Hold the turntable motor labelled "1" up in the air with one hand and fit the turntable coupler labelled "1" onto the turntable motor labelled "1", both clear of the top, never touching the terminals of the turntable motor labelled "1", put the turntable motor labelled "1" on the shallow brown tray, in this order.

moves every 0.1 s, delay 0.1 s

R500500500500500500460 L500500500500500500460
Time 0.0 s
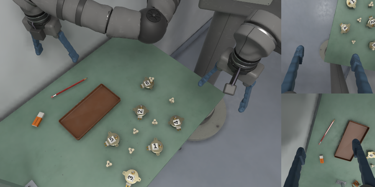C560 R422659382500600500597500476124e503614372 L558651336500600500423500564124e641598338

R500496496500502500460 L498503502499504500460
R501490491499505499460 L495507504498512500460
R502481484498507499460 L491514508496522499500
R503473479496508498464 L487520511494531499460
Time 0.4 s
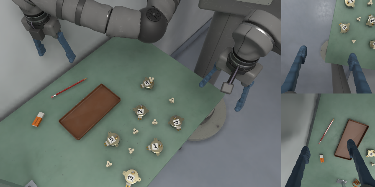C560 R422658381500600500596500474087e503614372 L558653337500600499428501569098e641598338

R504464475495507498500 L483525515493539498460e480531502
R505456474495505499500 L481529517492544497460e477537504
R506450474494503500500 L479531518491547495460e474540506
R507446475494501501500 L479531518491549494460e473540508
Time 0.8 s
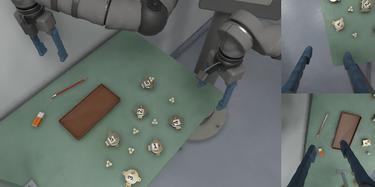C560 R424647374502600495594497467064e503606372 L553660341500600492461508592084e636607339

R508444477494500501500 L479532518491549493500e473539510
R509444479495499502500 L479531518491549492500e473539512
R510443481495499503500 L479532518491549491500e473539514
R511443482495499504500 L478531519491549490460e473539517
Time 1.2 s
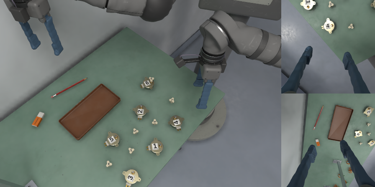C560 R426630367500599489594496467064e505594373 L546670347501598482513518598075e627619342

R512443484495501505500 L478532519491548489473e473538519
R514443485494503506500 L479531519491548487500e474538521
R515444486494507508500e524473501 L479531518491547486500e474529520
R517445486493510509500e529476499 L479531518491547485500e475523519
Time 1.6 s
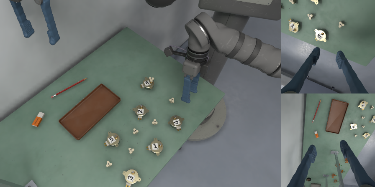C560 R430612362494599484594500466064e509583374 L540680353501596472561521576042e619630347

R517451488492513510500e530485497 L479531518491546484500e476522520
R516458490491514510500 L480530518491544484500e478525522
R513469493491514510500 L482526516492540485500e480525522
R510477494492512509500 L485523514493534486500e484523520
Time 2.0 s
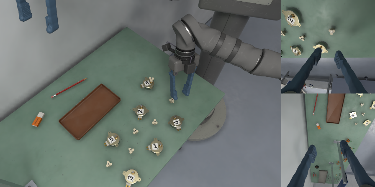C560 R435597358481596477588506453064e518578373 L533689358502593463592513537036e611638353

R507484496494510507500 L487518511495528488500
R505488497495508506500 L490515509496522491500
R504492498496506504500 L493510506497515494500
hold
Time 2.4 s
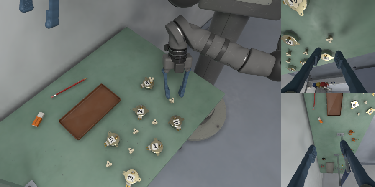C560 R437592357471592473582510444064e523581371 L529695361502590457600502507036e606644359

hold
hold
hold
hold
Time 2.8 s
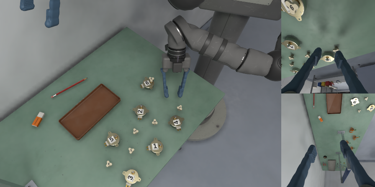C560 R438591356469591472581510442064e524583370 L529696362501590456600500502036e606645360

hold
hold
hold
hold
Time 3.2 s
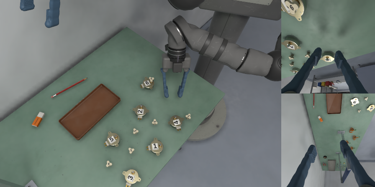C560 R438591356469591472581510442064e524583370 L529696362501590456600500502036e606645360

L503500496502505498500
L507501491504512497500
L513501485506521495500
L517502480508528495500
L521502476510535494500e544520487
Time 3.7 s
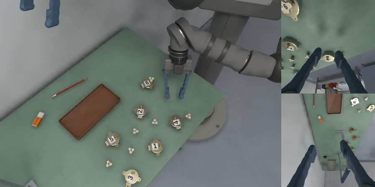C560 R438591356469591472581510442064e524583370 L530696360499591459600498493036e609647359

L523502473510539494500e547521488
L525502471510542495500e548520490
L525503471509542496500
L523506474507540498500
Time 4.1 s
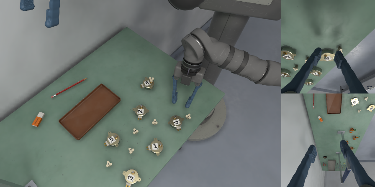C560 R438591356469591472581510442064e524583370 L537696352491595471589494455036e622652355

L519510478506538499500
L514515484505534500500
L509519489504529501500
L505523494503520501500
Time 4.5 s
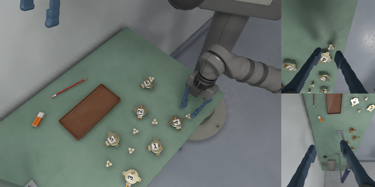C560 R438591356469591472581510442064e524583370 L543699345484597483564497423036e634657354

L502525498
L501523500e504516511
L500518500500502501478
L500512500
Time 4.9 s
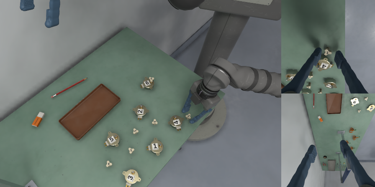C560 R438591356469591472581510442064e524583370 L544706344481598489550500413036e638662356

hold
L500503500499500500500
hold
hold
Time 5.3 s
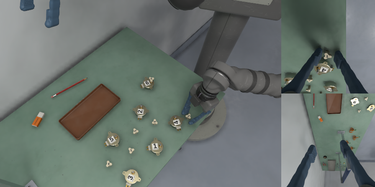C560 R438591356469591472581510442064e524583370 L544709344480597489549500413023e639664358

hold
hold
L500494501500500500494
L499488503
L499485510
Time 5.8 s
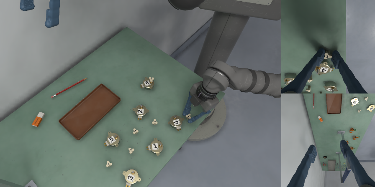C560 R438591356469591472581510442064e524583370 L545709344480597489549500413019e639664358

L498488518
L497494522
L497501521
L498507515
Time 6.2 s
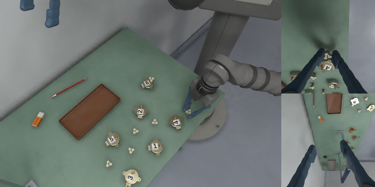C560 R438591356469591472581510442064e524583370 L544705348480597488549500413019e638663357

L499511510
L500511505
L500509502501500500525
L500506501
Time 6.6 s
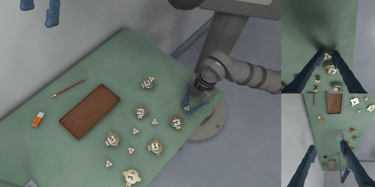C560 R438591356469591472581510442064e524583370 L544708352480597489549500413019e637664358

L500503500500500500500
hold
hold
hold
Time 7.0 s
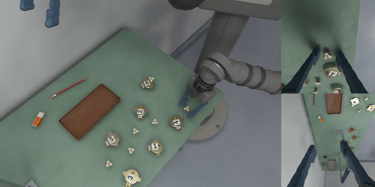C560 R438591356469591472581510442064e524583370 L544709352480597489549500413044e638665358

L500500500500499500500
L500500500499492500500
L500500500498484499500e493502503
L500500500496473499500
L500500501494466500500
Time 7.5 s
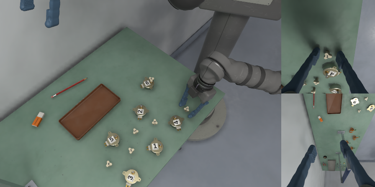C560 R438591356469591472581510442064e524583370 L544709352481597487554499416044e637665359

L499499500493460501500
L499499500491458503500e480502508
L499499500491458504500
L499499500490459505500
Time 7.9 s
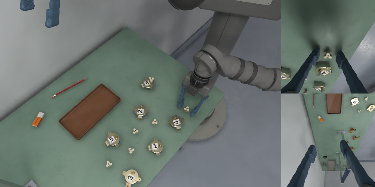C560 R438591356469591472581510442064e524583370 L543709352488596475582495443044e632665360

L500499499490463506500
L499499499491467506500
L500499499492474505500
L499499500494480504500
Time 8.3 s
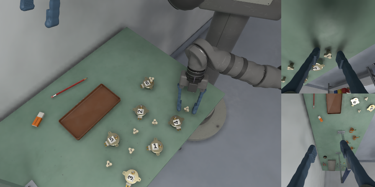C560 R438591356469591472581510442064e524583370 L543709352496592462598496480044e627666363

L500500500496487503500
hold
hold
L500500500
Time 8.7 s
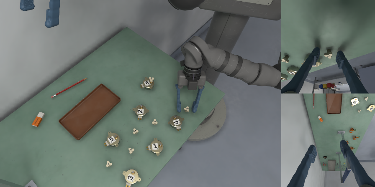C560 R438591356469591472581510442064e524583370 L543709352500590457600500498044e624667365

hold
hold
L500500500500500500470
hold
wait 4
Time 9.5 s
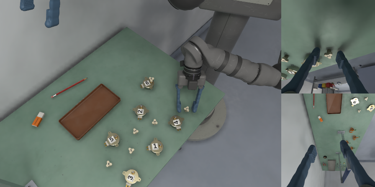C560 R438591356469591472581510442064e524583370 L543709352500590456600500499044e624667365

hold
hold
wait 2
R508493495499494505500 L500490500500500500494
R517485490498487509500 L499479499e497487490
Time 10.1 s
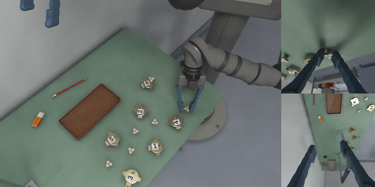C560 R438591356469591472581510442064e524583370 L543709352500590456600500499019e624667365

R527477484498480515500 L497463496502497504500e497467474
R534472481499477518500 L493454490506493508500e499456467
R539469478500473521500 L483454477510487514500e500463473
R544467475502471524500e545506499 L473461465515483519500
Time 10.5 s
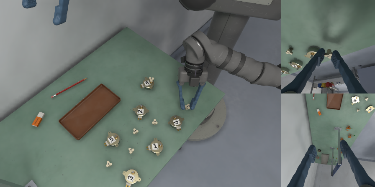C560 R444586353463586465587519455064e532583369 L542700351498590457600503501019e623660360

R547467474504469526500e539516498 L464472453518480521500
R549469473506469528500e532525496 L460480446519478522500
R550473472508469529500e522535495 L461480442520477522500
R551478472510470530500e514541494 L465474443521477521500
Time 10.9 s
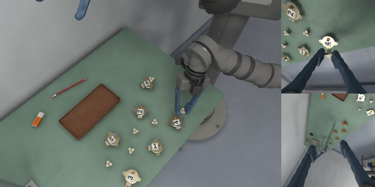C560 R458576345454576455588544485064e545587368 L533690339487595473595519523019e621654356

R550486472513471531500e508548494 L473461447522477520500
R550495472515472532500e506552496 L480451452523477519500
R547509474517474533500e506561498 L487444459523478517500
R544523475518476533500e507569502 L492443465523479515500
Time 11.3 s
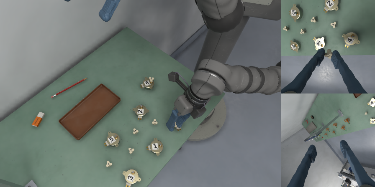C560 R473570337445566448569571517064e549600367 L524680322472596491581529551019e616646354

R537541478518479531500e506579507 L494447471521481512500
R529554483518483529500e502586513 L496454476519484509500
R521564488517487525500e496589519 L497463481515488506500
R514569491515491521500 L498472486511491505500
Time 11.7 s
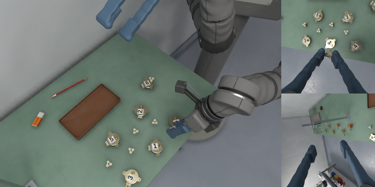C560 R485579330437555446535583544064e551623368 L521663312460591506564524573019e613634351

R509572494513493518500 L498483492507494503500
R505574496512495515500 L499491496
R503574498511496514500
R502574498511496513500
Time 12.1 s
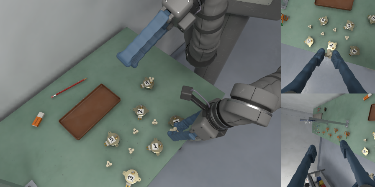C560 R489600327430548448512580558064e546650376 L521656309455589511557519580019e612628350

R501573499511497512500
R501573498512496511500
R501573498512496511500
R502573498513496510500e463541550
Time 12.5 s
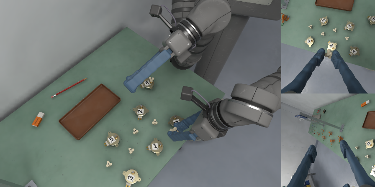C560 R490623327425544451499574567064e536671391 L521656309455589512557519580019e612627350

R503574498514495510500
R504574497515494510500
R506574495516492510500
R508573494517490509500
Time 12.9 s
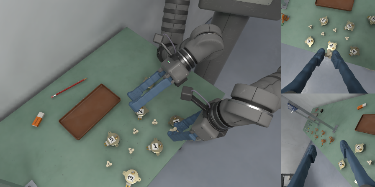C560 R490645326422542453488563577064e525683406 L521656309455589512557519580019e612627350

R511572492519487509500
R515571490521484509500e477510529
R520569487523480509500e478506524
R524566485525476509500e479503519
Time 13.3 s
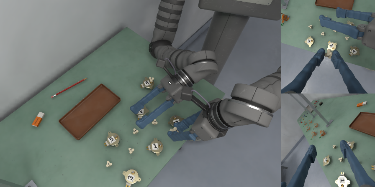C560 R493667324423543452473545585064e518688417 L521656309455589511557519580019e612627350

R527560484525474508500e482501515
R529551483523472508500e483499510
R528540483520473507500
R526530485517476506500
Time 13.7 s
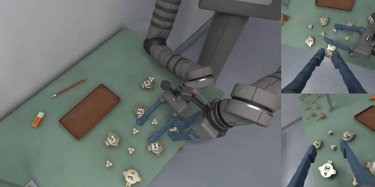C560 R501686319432549446448519583064e512689422 L521656309455589511557519580019e612627350

R522522487513479505500
R519515489510482504500
R512509492507488502500
R507505496504493501500
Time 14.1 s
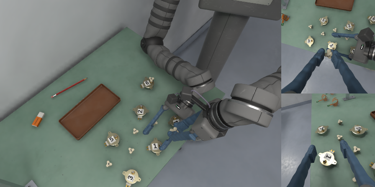C560 R508695314442554439429502570064e509688423 L521656309455589511557519580019e612627350

hold
hold
R500500500
hold
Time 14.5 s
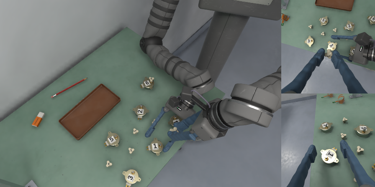C560 R510696313445556438425499566064e508688423 L521656309455589512557519580019e612627350

R500501500
R501507499
R502514499
R502521499500499499500
R502524499
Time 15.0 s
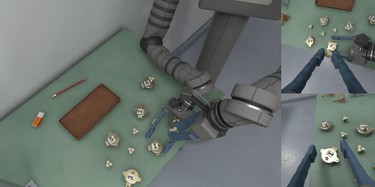C560 R510698313445556438425499566064e509688423 L521656309455589511557519580019e612627350

R501523500e499503508
R501521500
R500516500
R500513500
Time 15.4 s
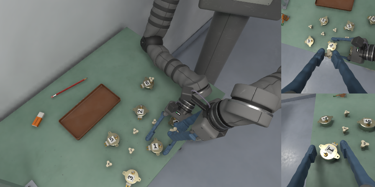C560 R511705313446556437424500565064e509689426 L521656309455589511557519580019e612627350

R500508500
hold
hold
R500501500500500500475
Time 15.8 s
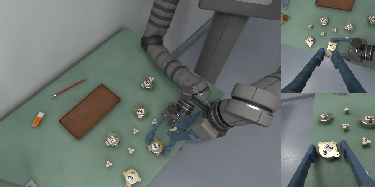C560 R511708313446556437424500565064e509690427 L521656309455589512557519580019e612627350

hold
hold
hold
hold
hold
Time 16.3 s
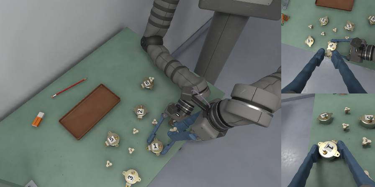C560 R511708313446556437424500565049e509690427 L521656309455589512557519580019e612627350

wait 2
R500491500 L502502502501497497500
R500481500500499501500 L505505506501493494500
R501468500500495504500 L509509510502488489500
R503459501500490508500e484493496 L513513514502484485500
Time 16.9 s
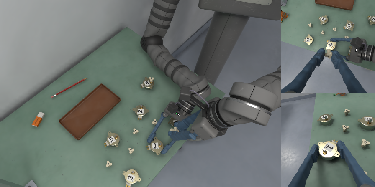C560 R511705313446556437424500565049e509690426 L522657310458590510554516582019e612627350

R509455504500484514500e478492501 L516516517503479482500
R516454508501480519500e475492505 L518518520502476480500
R522461512501479522500e477494509 L519518520501475480500
R526469514500480522500 L519518520500475480500
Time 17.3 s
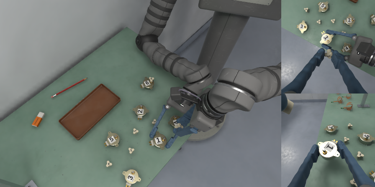C560 R514692314450549429415488552049e504688426 L526662315473596505537506593019e612629350

R526477514500483519500 L517518518499476482500
R524483514499485516500 L515517516498478484500
R520488511499489513500 L511517513498480486500
R515492508500492510500 L508516511498483488500
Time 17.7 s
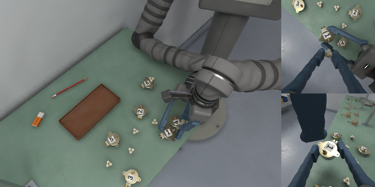C560 R521684319455539420412470536049e499687429 L532667320491600499514503599019e612628350

R509495505500495506500 L504516508498486490500
L501515505498490492500
L499514503498493495500
L497512501
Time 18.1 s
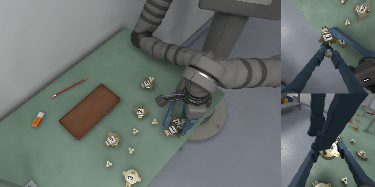C560 R524682320457536417412464531049e498687431 L533672323502600496499504600019e609627351

L497509500
L498505500
R500500500
hold
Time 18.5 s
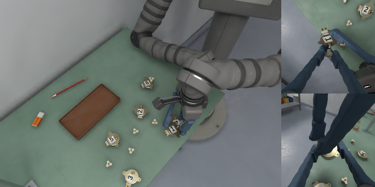C560 R524683320457536417412464530049e498687431 L532675323504600495497505600019e607628352

hold
L499502500500500500490
L497504500
L497506500499500500500
L497506500
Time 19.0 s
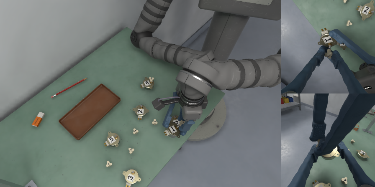C560 R524683320457536417412464530049e498687431 L532675323504600495497505600019e607628353

R501499500 L497506500
R501498500 L497505500
L497505500
R501497500 L498505500
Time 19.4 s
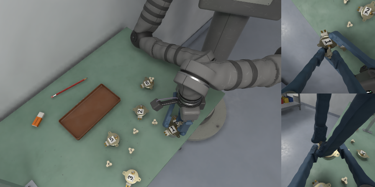C560 R524683320457536417412464531049e498687431 L531677323504600494497506600019e606629353

hold
hold
hold
hold
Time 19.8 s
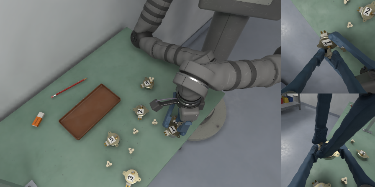C560 R524683320457536417412464530049e498687431 L531678323504600494497506600019e605629354

L499503500
R502497500 L498504500
L498505500
R502496501 L497506500
R503494501 L497506500500500501500
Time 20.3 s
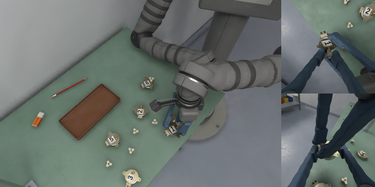C560 R524682320456536418412464531049e498687431 L530678323504600494497506600019e605629354

L497506500
R504492501 L498506500
R505492501 L498507500
hold
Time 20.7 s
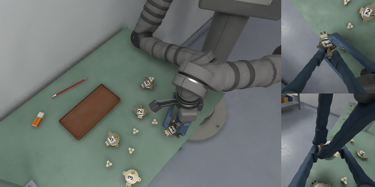C560 R524682320456536418412463531049e498687430 L530679323503600494497506600019e605629354

hold
hold
L498506501501500500500
L498505501502500499500
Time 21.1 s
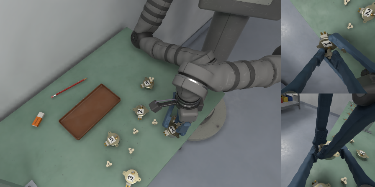C560 R524682320456537418412463531049e498686430 L530679322503600494497506600019e605629354

L499504501502498499500
L499504501501497499500
L499504501499498500500
L498504501497500502500
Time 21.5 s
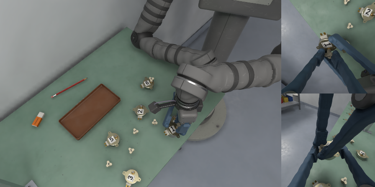C560 R524682320456537418412463530049e498686430 L530679322504600495496505600019e604629355

L498504501498503503500
L499504500500505503500
L499504500501503501500
R504496501499499499500 L499504501502500499500
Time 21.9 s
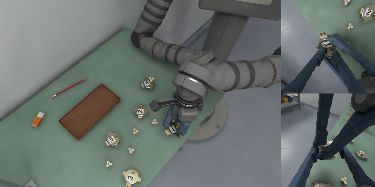C560 R524682320456536418412463531049e498687430 L530679322502600493498507600019e606630354

L498504501501498499500
L498504501
hold
hold
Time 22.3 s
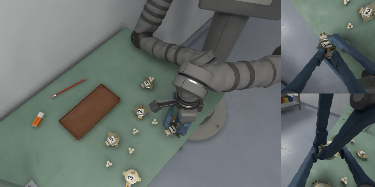C560 R524682320457536418412464530049e498686430 L530679322503600494498506600019e605629354

R503496501 L499503501
R503497501 L499502501
R502498501 L500501501
R501500501499500500500 L500500501
L500499501
R501501501
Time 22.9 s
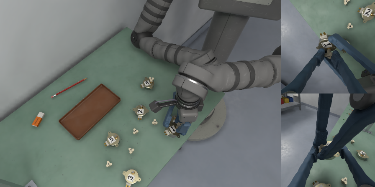C560 R525682320457536417412464530048e498687431 L530679323503600494497506600019e605629354

hold
L500499500
R500501500
hold
R500501500
hold
L500498500500500500510
L500498500500500500509
hold
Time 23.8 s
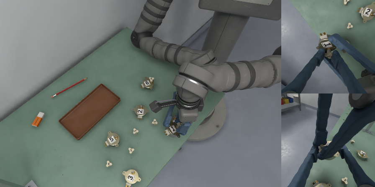C560 R525682320457536417412464531048e498687431 L530679323503600495497505600019e605629354

hold
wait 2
L501499500
L504490501
R498500501 L506479502
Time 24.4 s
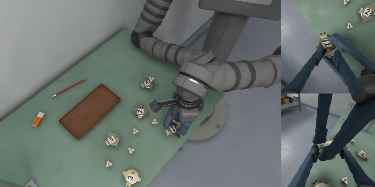C560 R525682320457536417412464531048e498687431 L530678323503600495497505600028e605629354

R489500504 L506464502
R477501508500502499500 L504454503e504464490
R461502513501509495500 L502450502e501458492
R448503518501516490500 L500453502
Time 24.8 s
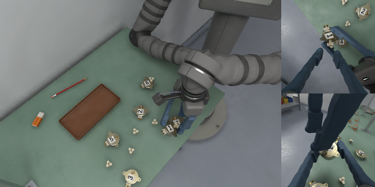C560 R521682322456536418412465531048e496686432 L532668323503600494497506600028e607624352

R437503522501523487500e488496509 L500461502
R431504525501528485500e490496507 L499470502
R428504526500530485500e491496505 L499480502e498480500
R427504527499532486500e493497503
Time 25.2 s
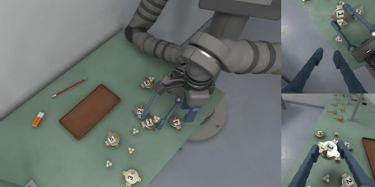C560 R502683328444543429417476550048e492685436 L532656324503600495497506600028e607614350

R426504528498533487500e493496502
R426504528497533488500e493495500
R426504528497534489500e492495498
R426503528496534491500e492494497
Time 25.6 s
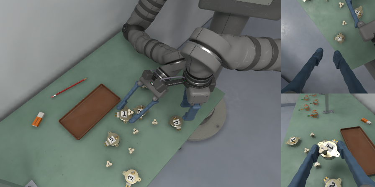C560 R480685336431551449436488576048e489683437 L531654324503600495497505600028e607611350

R428503527496533492500e492493495
R431504526495532494500e492493494
R437510524495530496500e495495494
R445517522495528497500e498497494
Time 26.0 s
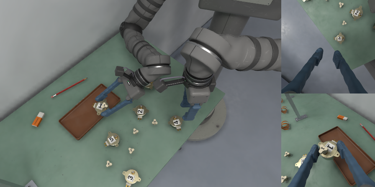C560 R458686345422556472465496593048e486681437 L531654324503600495497505600028e607610350

R457526517496526498500e504501493
R470532513496523499500e509504492
R482536508497517500500e512506494
R491536504498511500500e511507498
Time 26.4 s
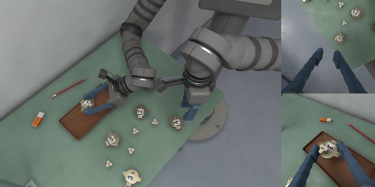C560 R444693350418557492491502600048e486681435 L531654324503600495497505600028e607610350

R497532502
R500527501
R500521500
R500515500
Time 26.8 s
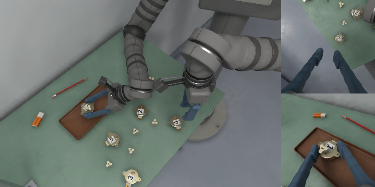C560 R443703351418557497498503600048e490683434 L531654324503600495497505600028e607610350

R500509500
hold
hold
hold
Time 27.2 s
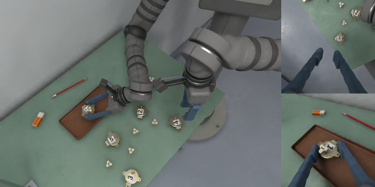C560 R443706351418557497498503600048e491684435 L531654324503600495497505600028e607610350

hold
R500501500
R500502500500500500515
R500503500
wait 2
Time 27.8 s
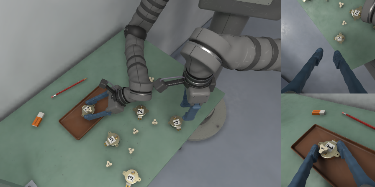C560 R443707351418557497498503600051e491684435 L531654324503600495497505600028e607610350

hold
hold
R500498500
R500490500
R500478500
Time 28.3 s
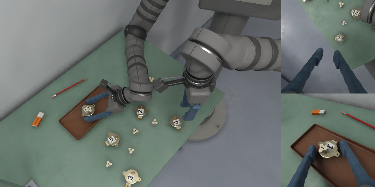C560 R443707351418557497498503600064e491684435 L531654324503600495497505600028e607610350

R500463500e490492493
R500452500e488489489
R500449500e488488487
R500451500e498494485
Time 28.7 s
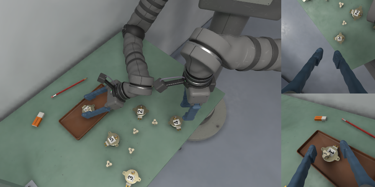C560 R443696351418557497498503600064e489682433 L531654324503600495497505600028e607610350

R500460499e510501484
R500469500e519507485
R500481500e518507489
R500489500
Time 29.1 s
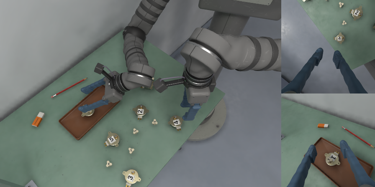C560 R443684351418557496498503600064e490681429 L531654324503600495497505600028e607610350

hold
hold
hold
hold
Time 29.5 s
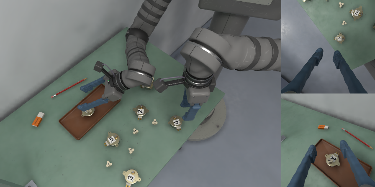C560 R443682351418557497498503600064e493682427 L531654324503600495497505600028e607610350

hold
hold
hold
hold
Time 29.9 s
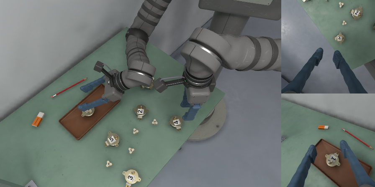C560 R443682351418557497498503600064e493682427 L531654324503600495497505600028e607610350

hold
hold
hold
hold
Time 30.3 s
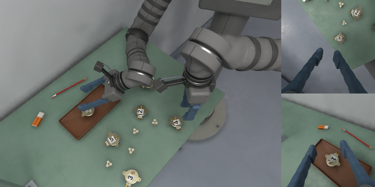C560 R443682351418557497498503600064e493682427 L531654324503600495497505600028e607610350

done
